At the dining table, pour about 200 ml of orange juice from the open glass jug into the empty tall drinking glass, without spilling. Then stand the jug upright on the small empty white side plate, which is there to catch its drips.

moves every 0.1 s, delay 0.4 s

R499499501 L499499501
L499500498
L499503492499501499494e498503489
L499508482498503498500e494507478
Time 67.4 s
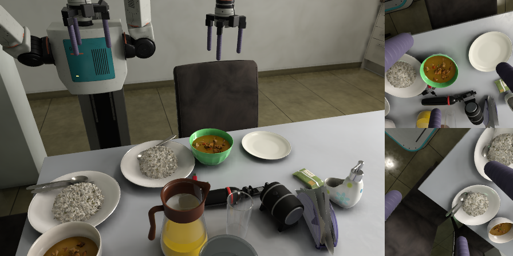C533 R413574490500600500597500524116e316528500 L527588517500600500597500525116e443508567

L498513471497505497489e493509471
L498517461495506496500e497509474
L497519455494506496495e502508479
L496520453493507496500e503509481
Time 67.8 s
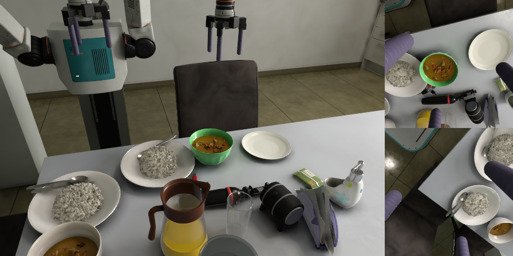C533 R413574490500600500597500524116e317528500 L527590513501600499597499522110e442510562

L494519452493507496494
L491518452492507496500
L489517452492507496494
L487516453492507496500e501508484
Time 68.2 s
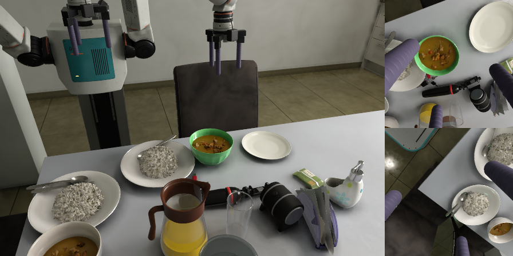C533 R413574490500600500597500524116e316528500 L526600491506599490599495512095e441514552

L485515453491507497494e500508484
L482514453490507497500e500508486
L480512453490507497494e501508488
L478510454490507497500e501508488
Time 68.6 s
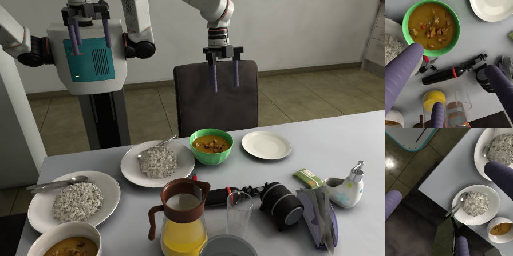C533 R413574490500600500597500524116e316528501 L522607473510598480600491503088e442517545

L476509454489506498493e501507489
L473508455488505498500e501507490
L472506456488505499493e501506491
L470504457487505499500
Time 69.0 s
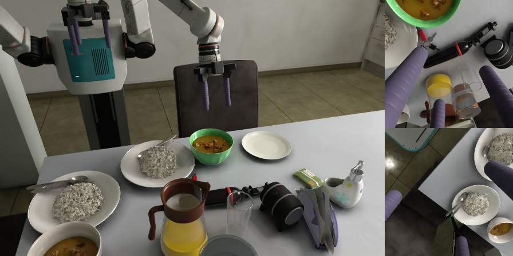C533 R413574490500600500597500524116e316528501 L514613452511594466599487494076e442520540

L468502457487505499492
L467501458487504499500
L466499459486502500492
L464497460484501500500e509504495
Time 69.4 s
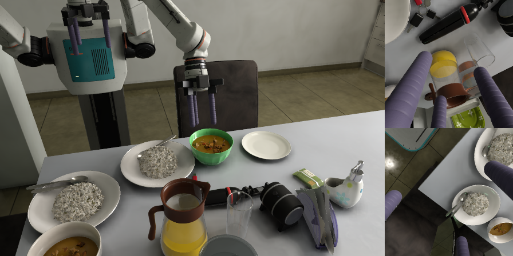C533 R413574490500600500597500524116e316528501 L501618430509585448598483489057e442523536

L462495461483501501495e517504496
L466496467485500501500e528505498
L474496474487498501500
L478496479488498501500
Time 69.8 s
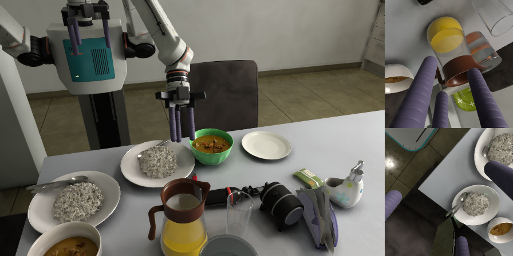C533 R413574490500600500597500524116e316528500 L488618413508574434597480489046e444524534

L480497482489497502500
L481497482489496502500e557524495
L482496482488495502500e546529490
L482498483487494503500e532530486
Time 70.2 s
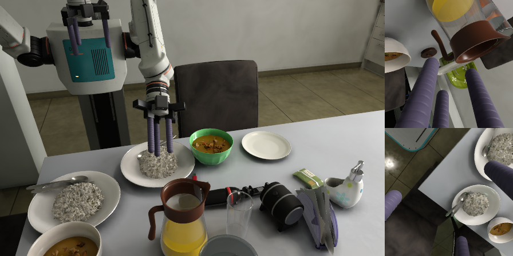C533 R412574490500600500597500524116e316528501 L475618401508561421598480494041e458526535

L484502484486492504500e517529481
L486506487486490504500e507528478
L491510491487488504500e500526477
L496515494489487505500
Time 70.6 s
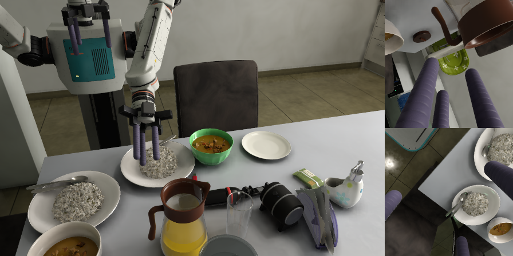C533 R413574490500600500597500524116e316528501 L468618393513547413598483506041e477537532

L500519496490488505500
L503522496492489504500
L505523494495492503500
L504521493497495501500
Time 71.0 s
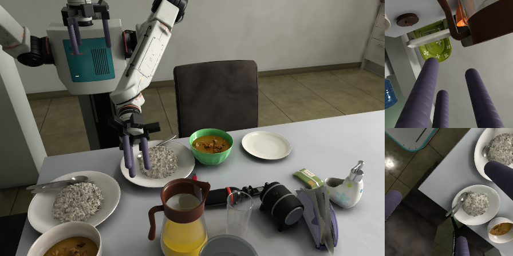C533 R413574490500600500597500524116e316528501 L464622388526532409596493525041e477547523

L504516494
L502509496499499500500
L501503499
hold
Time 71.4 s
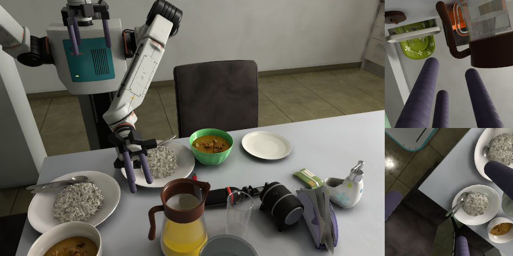C533 R412574490500600500597500524116e316528501 L466633384536526411593500538041e473555515

hold
hold
hold
hold
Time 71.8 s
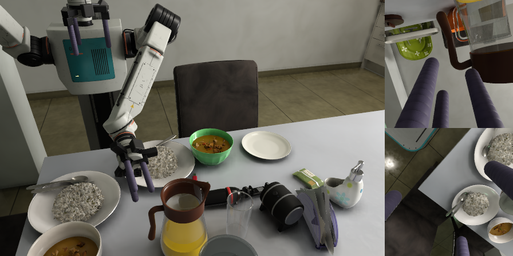C533 R412574490500600500597500524116e316528501 L467635383537526411592500538041e472558513

L500497502
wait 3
L501502497
L503505494
L505510489
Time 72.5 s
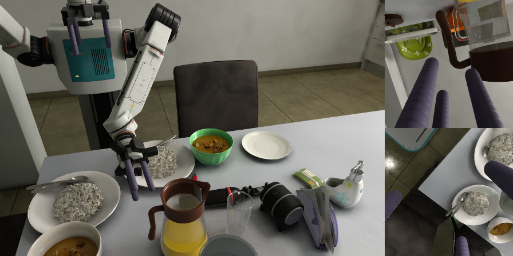C533 R412574490500600500597500524116e316528500 L467635384537526411592500538041e473558513

L507513484
L508514481
L508512480
L507509480e499527491
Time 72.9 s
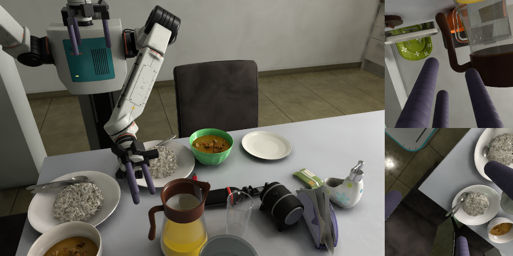C533 R412574490500600500597500524116e316528501 L469637381537526411592500538041e472561511

L507506481
L508505482
L507504483
L505502487
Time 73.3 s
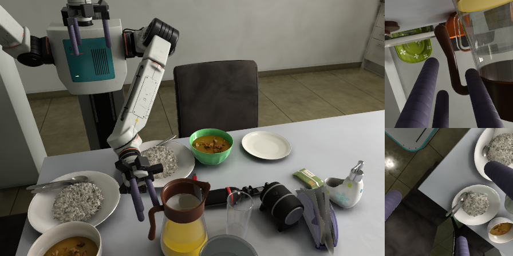C533 R412574490500600500597500524116e316528501 L472643371537526411592500538041e471571507

L503500492
L501499497
hold
hold
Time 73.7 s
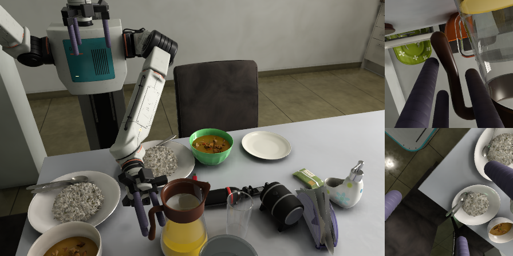C533 R412574490500600500597500524116e316528501 L476646363537526411592500538041e469579504

L500499501500500500460
L500499501
hold
hold
hold
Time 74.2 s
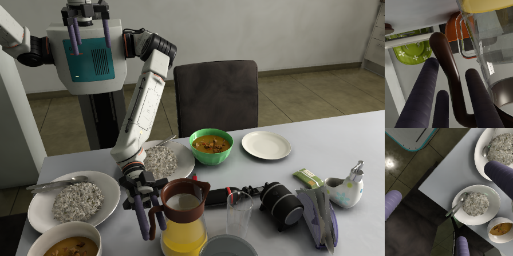C533 R412574490500600500597500524116e316528501 L476646362537526411592500538041e469580504

hold
hold
L499495501
L499491501
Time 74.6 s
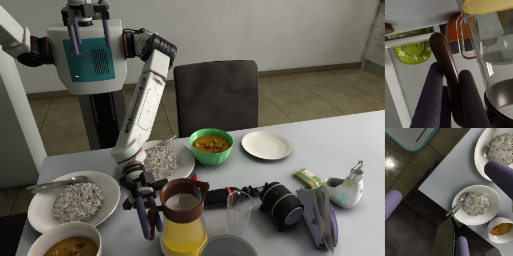C533 R412574490500600500597500524116e316528501 L476646362537526411592501538024e469581504

L499483502
L499474502
L500470502
L499471503
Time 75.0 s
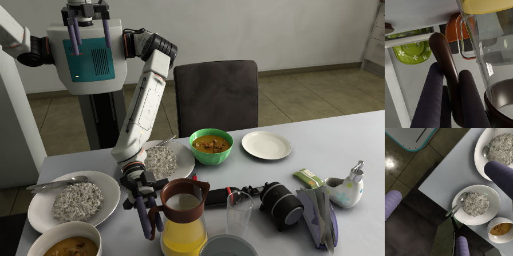C533 R413574489500600500597500524116e316528501 L476646362537526411592502538024e469580504

L500478502
L500486502
L500493502
hold
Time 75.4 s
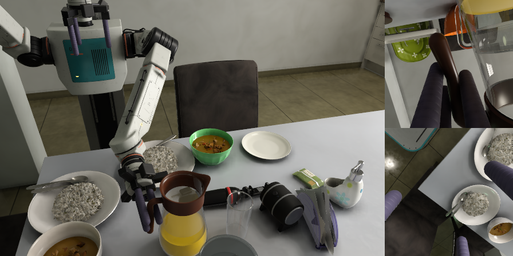C533 R413574490500600500597500524116e316528501 L476636362536526411592503538024e470574506

L499495502501500496500
L499495503502500495500
L499495503502500495500
hold
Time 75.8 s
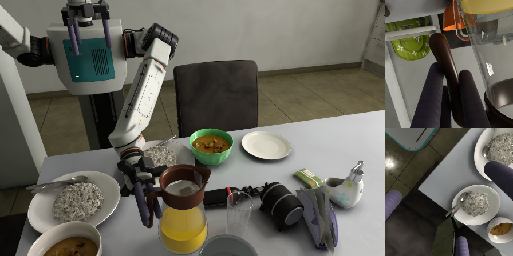C533 R413574489500600500597500524116e316528501 L476634362536526410592503538024e470572506

hold
L500495502501500497500
L502493502500500499500
L503490503499500501500
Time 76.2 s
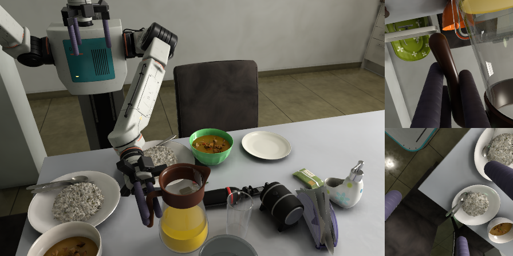C533 R413574490500600500597500524116e316528501 L476634362537526411592501538024e469572506

L505488503499499504500
L508486503498499507500
L509483503496499509500
L512481503495499511500
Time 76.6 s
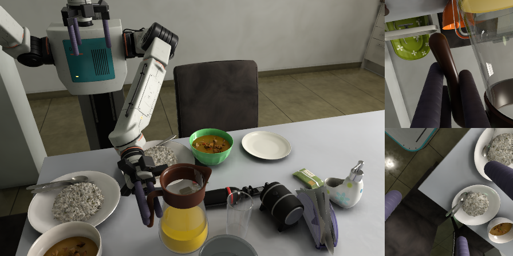C533 R413574489500600500597500524116e316528501 L477632362535526410592505538024e471571507

L512480503495499512500
L514480504494498513500
L514481505494498514500
L515482505494498514500e522512509
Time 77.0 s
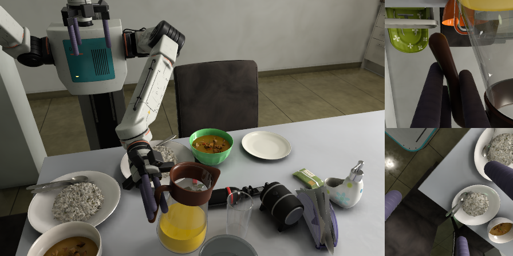C533 R413574490500600500597500524116e316528501 L481627362532526409589525538024e478571510

L515482505493498514500e522515509
L516483506493498514500e518512508
L516483506493499514500e516510508
L516484506492499515500e515511508
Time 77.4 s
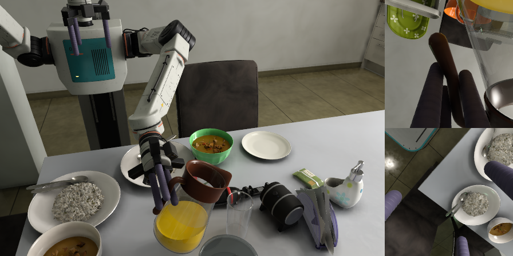C533 R413574490500600500597500524116e316528501 L488620363528524407578550537024e488573515

L516486507492498515500e514513507
L514488507494498513500e511512505
L512489506494499511500e509511505
L510489505494499510500e507512503
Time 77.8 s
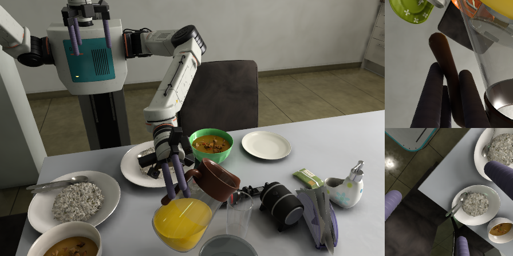C533 R413574490500600500597500524116e316528501 L496614364525519405562572531024e497578520

L507492505496499508500e505510502
L504492504498499505500e502507500
L502494503498499504500e499504498
L500495502498500503500e498503497
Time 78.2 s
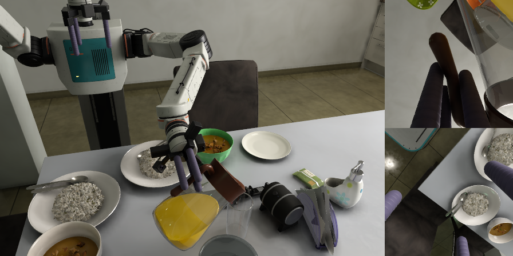C533 R413574490500600500597500524116e316528501 L502611366524514404545586524024e503583524

L499495502498500503500e498503497
Le497501496
hold
hold
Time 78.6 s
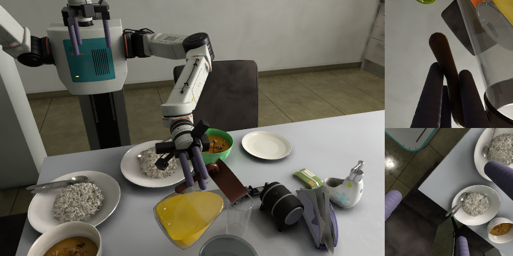C533 R413574490500600500597500524116e316528501 L504610367524513404541589522024e504584525

hold
L498495502499500501500
hold
L498496502
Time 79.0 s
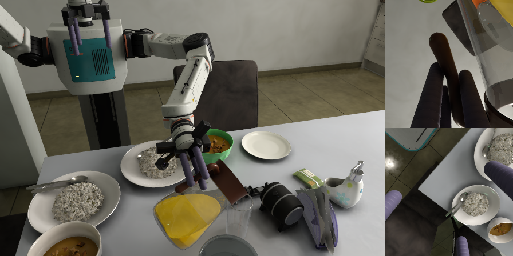C533 R413574490500600500597500524116e316528501 L504610367524513404539589522024e504584525

L498496502500500501500
hold
hold
hold
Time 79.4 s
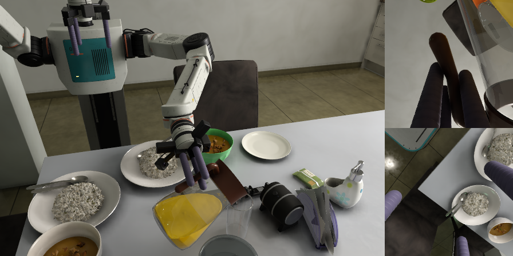C533 R413574490500600500597500524116e316528501 L504610367524513404539590522024e504584525

hold
hold
hold
L498495502
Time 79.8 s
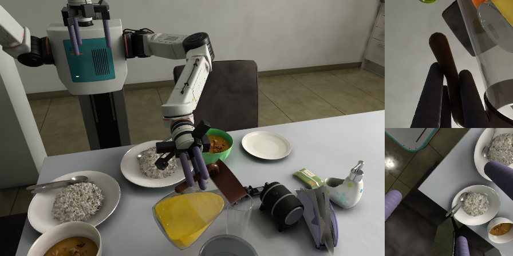C533 R413574490500600500597500524116e316528501 L504610367524513404539590522024e504584525

hold
hold
L498495502499500501500
L499496502
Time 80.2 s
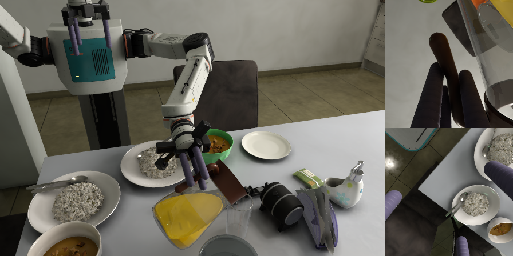C533 R413574490500600500597500524116e316528501 L504610367524513404539590522024e504584525

L500496502498500502500
L500496503497500503500
L500497503497500503500
L501497503498499504500
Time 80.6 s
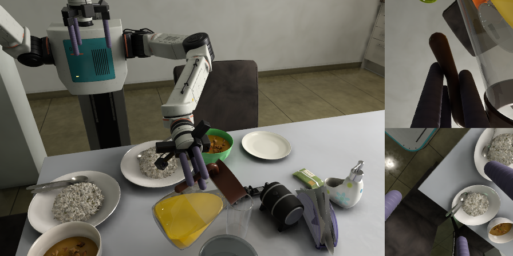C533 R413574490500600500597500524116e316528501 L504610367524513404538590521024e504584525

L502496504497499504500
L501495504496500504500
R498499502 L501498504497500504500
L501497503498500504500
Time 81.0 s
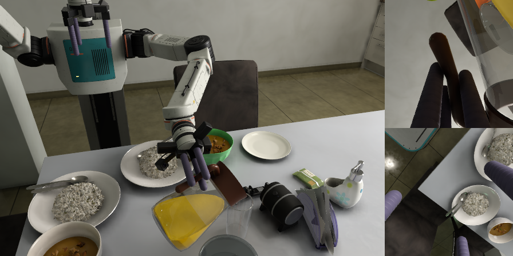C533 R413574490500600500597500524116e316528501 L505611367524511403534592519024e505587525

L500495503498500503500
L500495503498500503500
L500496503498500504500
L500496503498500503500
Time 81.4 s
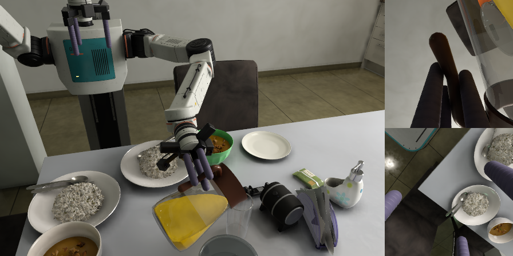C533 R413574490500600500597500524116e316528501 L506611368524508403529594515024e507590526

L500496503498500503500
L500495503498500503500
L500494503
L500495502498500502500
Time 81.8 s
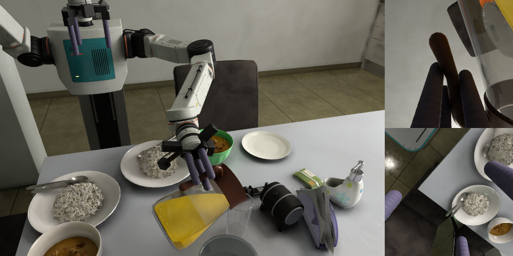C533 R413574490500600500597500524116e316528501 L507611368523507403526596513024e508591527

L500495502498500503500
hold
L499494503499500502500
hold
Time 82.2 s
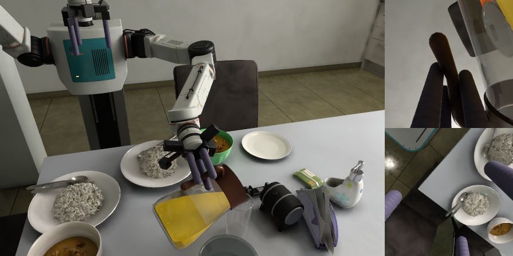C533 R413574490500600500597500524116e316528501 L508611369523506403523597511024e508592528

hold
hold
L499495502498500502500
hold
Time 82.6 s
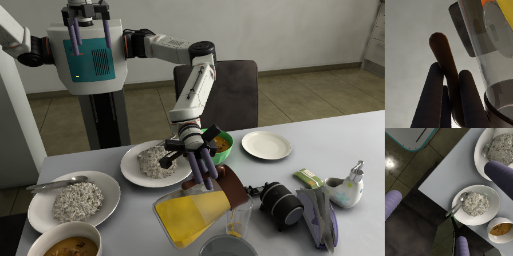C533 R413574490500600500597500524116e316528501 L508611369523506403522597511024e509593528

L499495502
hold
L499493502499500502500
hold
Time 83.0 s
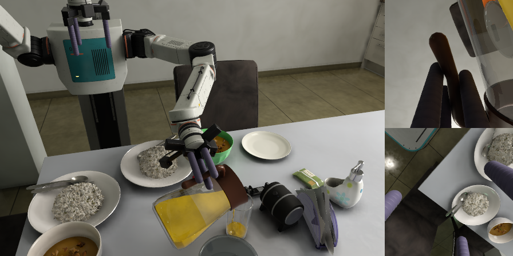C533 R413574490500600500597500524116e316528501 L508611369523506403521597510024e509593528

hold
hold
L499495502498500502500
hold
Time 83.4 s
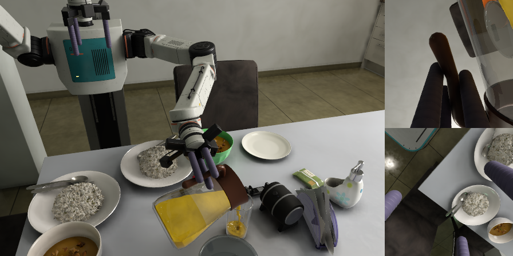C533 R413574490500600500597500524116e316528501 L509610369523506403520597510024e509593528

L499495503
hold
L499494502
L499494502499499502500
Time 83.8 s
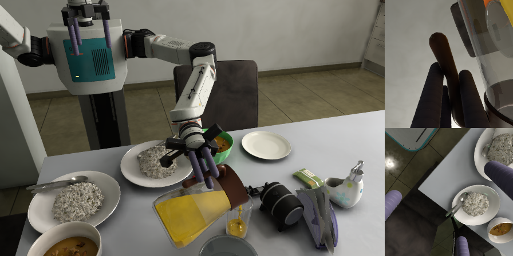C533 R413574490500600500597500524116e316528501 L509610369523505403519598509024e509594528

hold
hold
L499495502
L499494502499500502500
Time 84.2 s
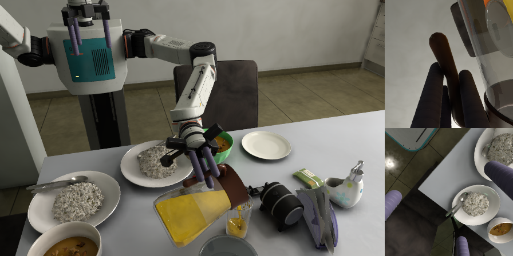C533 R413574490500600500597500524116e316528501 L509610369523505403519598510024e509593529

hold
hold
L499495502498500501500
hold
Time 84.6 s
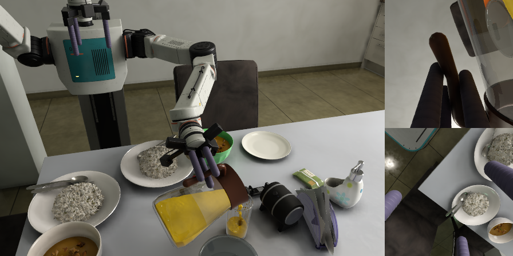C533 R413574490500600500597500524116e316528501 L509610369523505403518598510024e509593529

hold
hold
hold
hold
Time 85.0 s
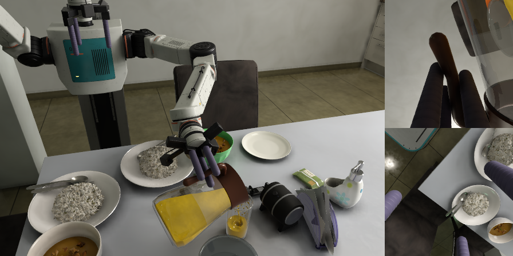C533 R413574490500600500597500524116e316528501 L509610369523504403518598509024e509594529

hold
L497495502
L497494502
L497494502
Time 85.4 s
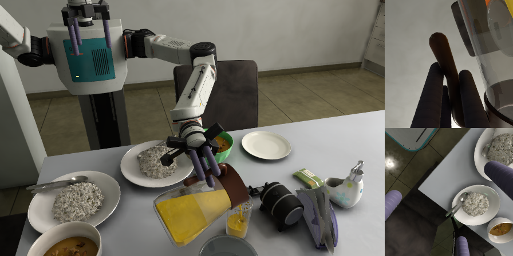C533 R413574490500600500597500524116e316528501 L509610370523504403518598509024e509594529

hold
hold
hold
hold
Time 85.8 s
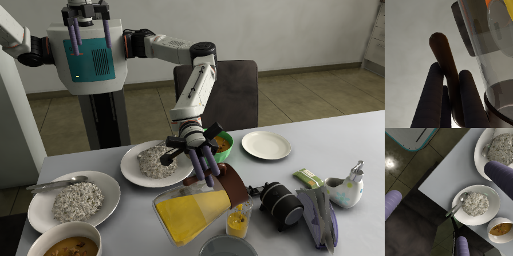C533 R413574490500600500597500524116e316528501 L509609370523504403518598509024e509593529

L498495502499500502500
hold
L499494502
hold
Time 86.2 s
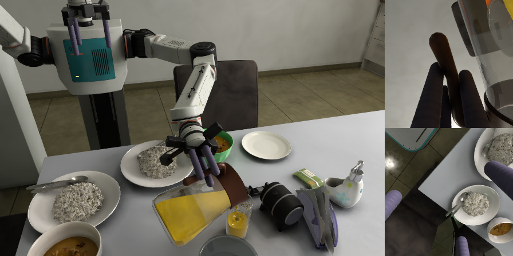C533 R413574490500600500597500524116e316528501 L509609370523504403518598509024e509593529

L499495502499500502500
L499495502
L499495502
L499495503498500502500
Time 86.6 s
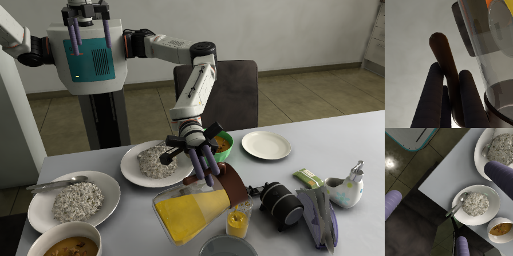C533 R413574490500600500597500524116e316528501 L509609370523504403517598509024e509593529

hold
L499495502
hold
hold
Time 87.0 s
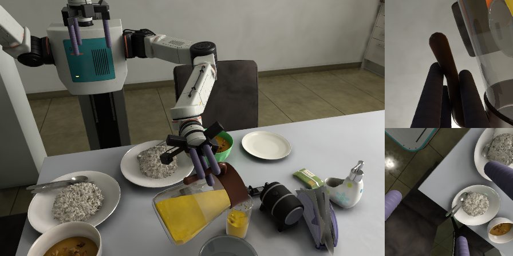C533 R413574490500600500597500524116e316528501 L510609370523504403515599508024e510594529

L498495502
hold
hold
L498495502499500502500
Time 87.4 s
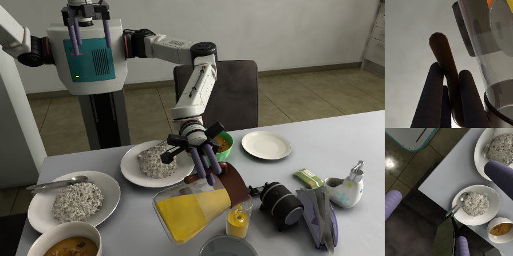C533 R413574490500600500597500524116e316528501 L510609370523504403516598508024e510594529

hold
hold
L499495501
hold
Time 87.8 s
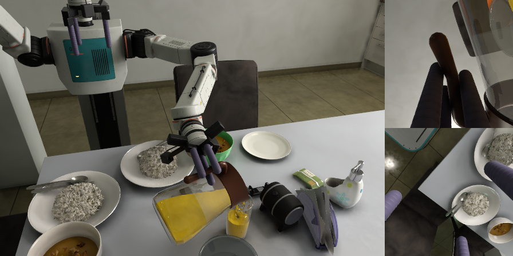C533 R413574490500600500597500524116e316528501 L510608370523504403515599508024e510594530

L499495502
L499495503499500502500
hold
hold
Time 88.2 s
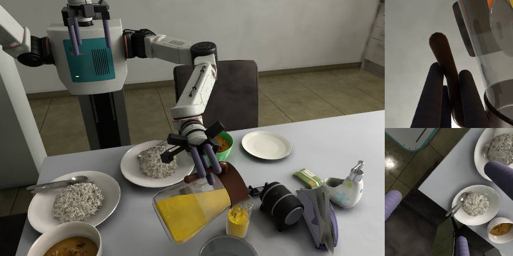C533 R413574490500600500597500524116e316528501 L510608370523504403515599508024e510594529

L497495501499500500500
L496495500500500499500
L495496499501500498500
L493496499501500496500
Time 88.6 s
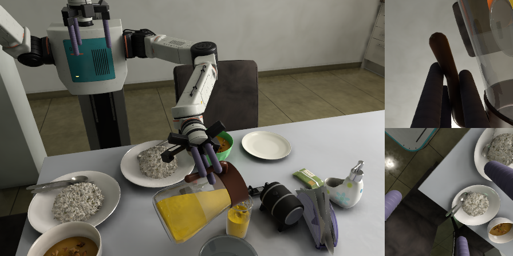C533 R413574490500600500597500524116e316528501 L510608370523504403514599508024e510593530

L492498499502500495500
L492496500503499494500
L493491502504498493500
L496486506504497493500
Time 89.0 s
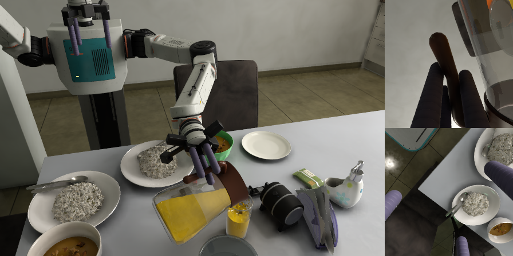C533 R413574490500600500597500524116e316528501 L509608369523505403520598510024e509592529

L501481511503495493500
L506478518504492493500
L511476523505489493500
L515475528504487493500e499478506
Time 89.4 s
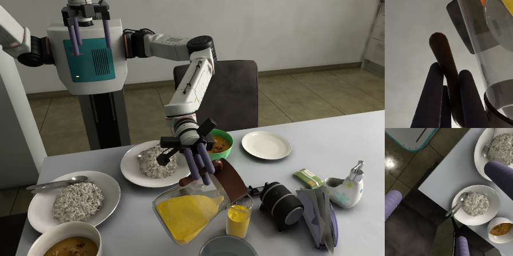C533 R413574489500600500597500524116e316528501 L507607370527509404531594517024e507585528

L518477531504486493500e499480507
L520481532505485494500e497480505
L521484532506485494500e496482504
L522490533507484494500e495485502
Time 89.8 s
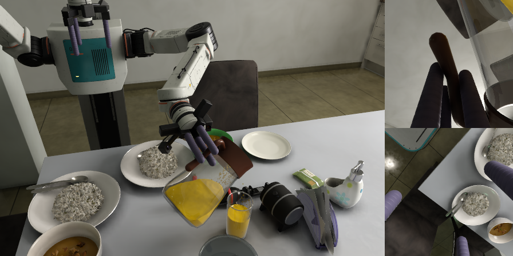C533 R413574490500600500597500524116e316528501 L512598381545514412539586533024e507573531

L523495533507484494500
L523500532507485494500
L524505532507485494500
L525509532508484495500
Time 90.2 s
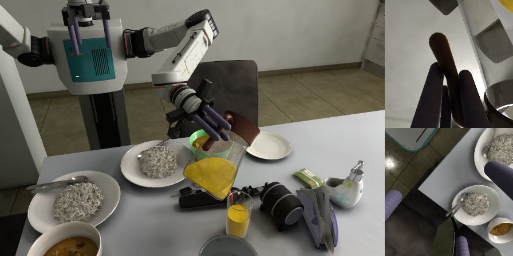C533 R413574490500600500597500524116e316528501 L523594395565518426538577552024e507564536

L526513533509484496500
L527514533509484496500
L528516534510484497500
L528516534510485497500
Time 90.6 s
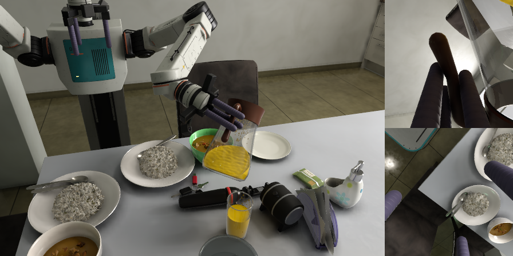C533 R413574490500600500597500524116e316528501 L532597407580520443531567567024e504559536

L529517535510485498500e497507490
L530517536511484499500e497509490
L530518536511484499500e496509489
L530518536511485499500e497510489
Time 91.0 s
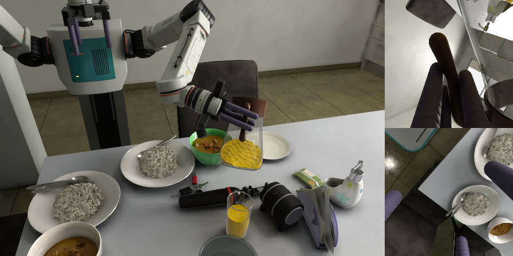C533 R413574490500600500597500524116e316528501 L545605422592522466517555582024e502557535

L530518536511486500500e499512489
L530517537511486501500e501514491
L530517538511486501500e501516489
L530517538511486502500e502518490
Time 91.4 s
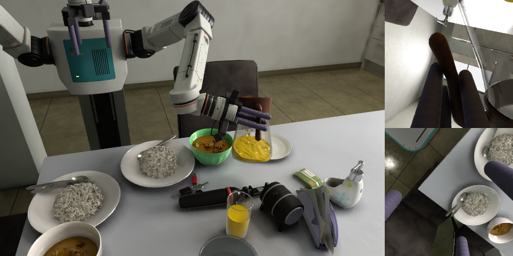C533 R413574490500600500597500524116e316528501 L561615439597525496494539592024e502559533

L530517538511486503500e503520490
L529517538511486503500e503522491
L528516537510487503500
L525515536510488504500
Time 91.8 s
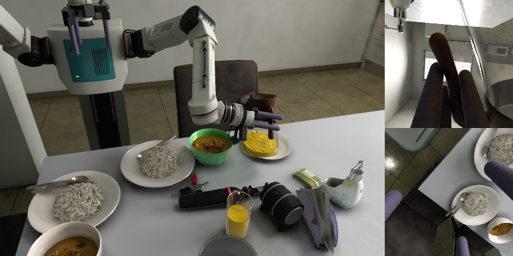C533 R413574490500600500597500524116e316528501 L573623453595526517476527593024e503564531

L523512534509489504500
L518509527507491503500
L513506521506493503500
L507503515505496503500
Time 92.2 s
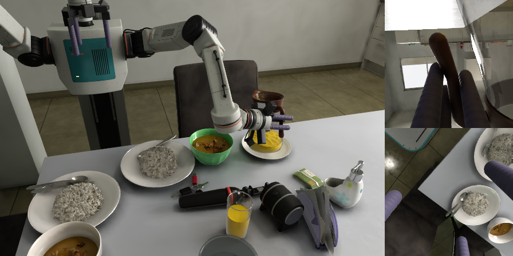C533 R413574490500600500597500524116e316528501 L586632469588527540456513589024e505572530

L503500510504498502500
L500498505
L498496502503499501500
L498496501504499501500
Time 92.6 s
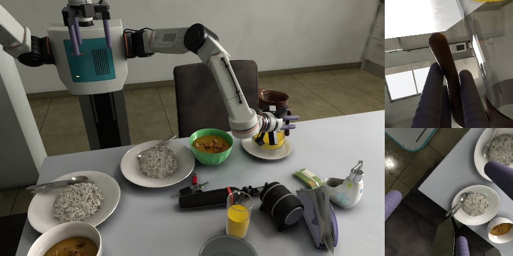C533 R413574490500600500597500524116e316528501 L593637478582527551446505584024e507577529

hold
L498496502503501501500
hold
L498495502503500502500
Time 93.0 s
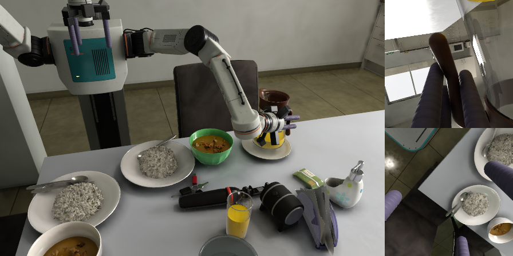C533 R413574490500600500597500524116e316528501 L593637479581526553445504583024e506579528

hold
hold
L497497502
hold
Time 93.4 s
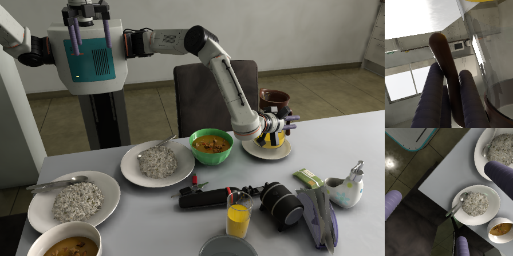C533 R413574490500600500597500524116e316528501 L594637479581525552445503584024e506579528

L498497502
L498500502
L497504503
L497508503
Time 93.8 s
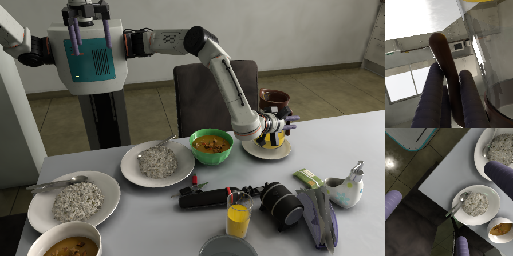C533 R413574490500600500597500524116e316528501 L593637479581525553445503584024e506579528

L498509503
L498508502
L498505502
L497501501
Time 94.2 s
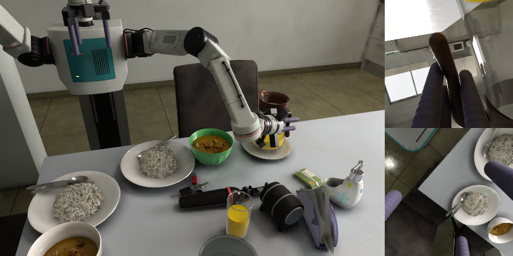C533 R413574490500600500597500524116e316528501 L593640479581525553445503584024e507580528

L497499502
hold
L498498502
hold
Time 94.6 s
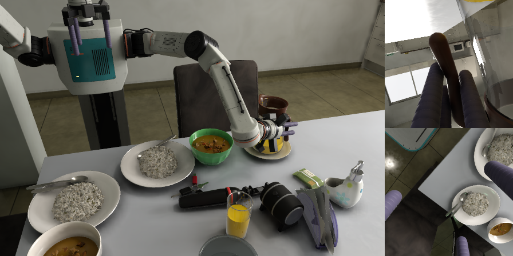C533 R413574490500600500597500524116e316528501 L593644479581526553445502583024e506583527

hold
L498499501500500499515
hold
hold
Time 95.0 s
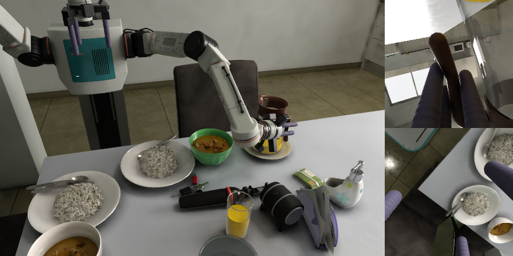C533 R413574490500600500597500524116e316528501 L593644479581526553445502584024e506583527

hold
L498498501
L496497499
L492495496
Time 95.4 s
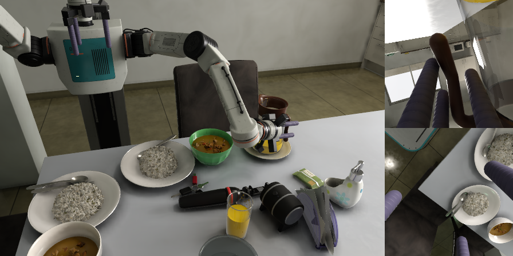C533 R413574490500600500597500524116e316528501 L593645479581525553445502584039e506584527

L485493492
L480491488
L478489487
L479484488500500500509
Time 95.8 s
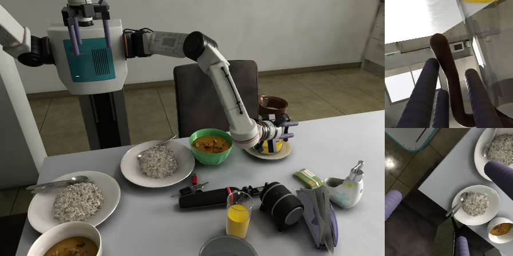C533 R413574490500600500597500524116e316528501 L592644478581525553445502584039e506583526

L480476489
L483470491499499500540
L486467493500499500540
L488470495500500500540
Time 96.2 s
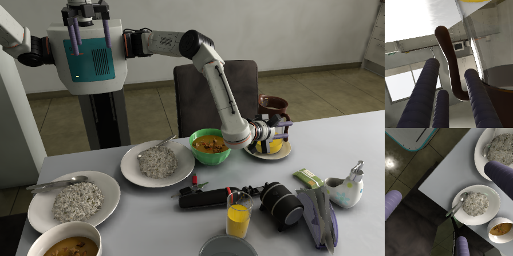C533 R413574490500600500597500524116e316528501 L583640472581525552445502584039e501580523

L491478496500500500527
L495487499
L498494501
L499497501
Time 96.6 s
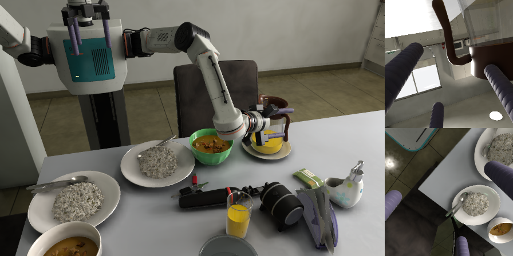C533 R413574490500600500597500524116e316528501 L577627468581526552445502584104e497572522

hold
hold
hold
hold
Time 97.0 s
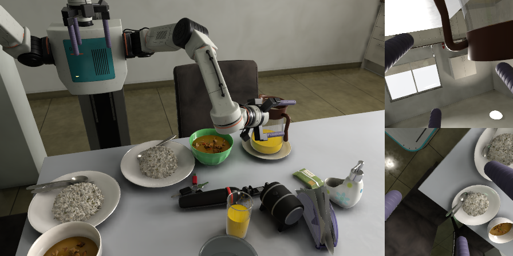C533 R413574490500600500597500524116e316528501 L576624468581526553445502583116e496571522

L499499500
L499500500
hold
hold
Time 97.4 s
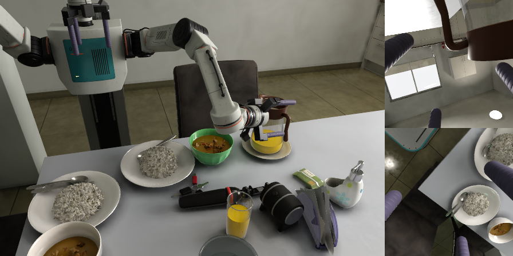C533 R413574490500600500597500524116e316528501 L576624468581525553445502583116e496571522

hold
L496494500
L493489497
L487481494
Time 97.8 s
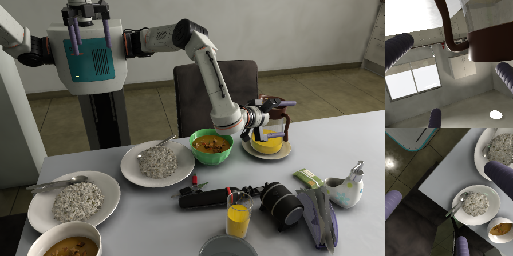C533 R413574490500600500597500524116e316528501 L576624468581525553445502583116e496571522

L483475492
L482472491
L482473491
L486479493
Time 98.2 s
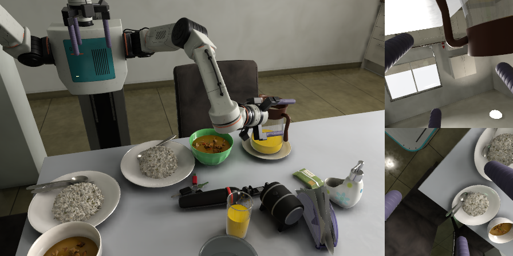C533 R413574490500600500597500524116e316528501 L574620466581525553445502584116e494569521

L491487496
L496493499
hold
hold
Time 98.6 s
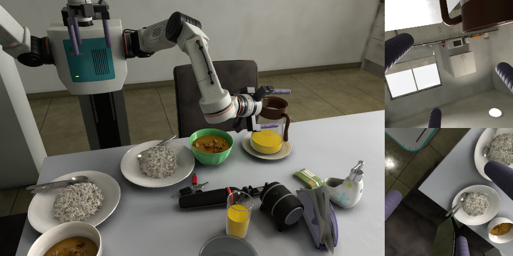C533 R412574490500600500597500524116e316528501 L567610462581526553445502584116e489564519

hold
hold
hold
hold
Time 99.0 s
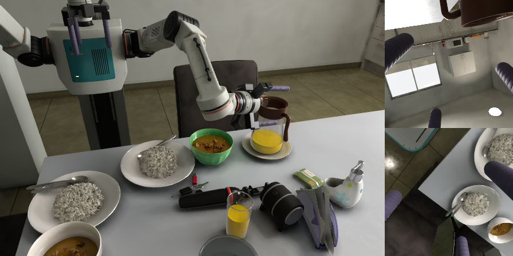C533 R413574490500600500597500524116e316528501 L566609461581526553445502583116e488564519

hold
hold
hold
hold
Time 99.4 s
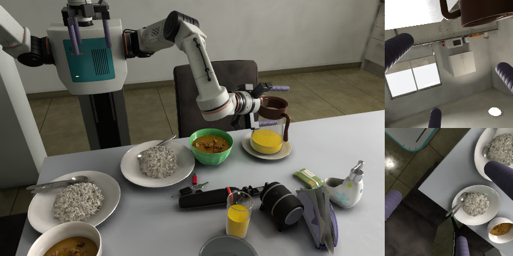C533 R413574490500600500597500524116e316528501 L566609461581525553445502583116e488564519

hold
hold
hold
hold
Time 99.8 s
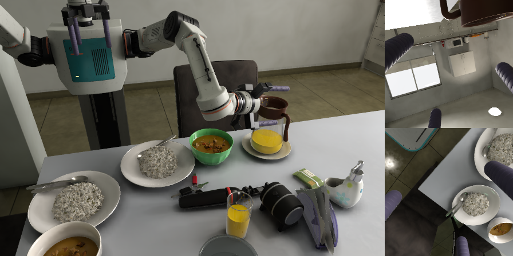C533 R413574490500600500597500524116e316528501 L566609461581525553445502583116e488564519

hold
hold
hold
hold
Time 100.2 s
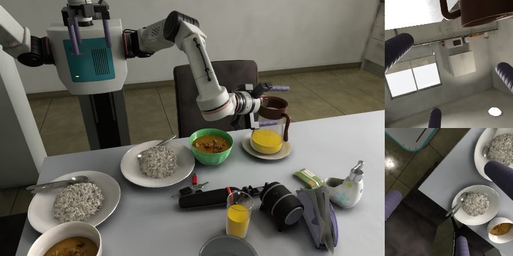C533 R413574490500600500597500524116e316528501 L566609461581525553445502583116e488564519

done
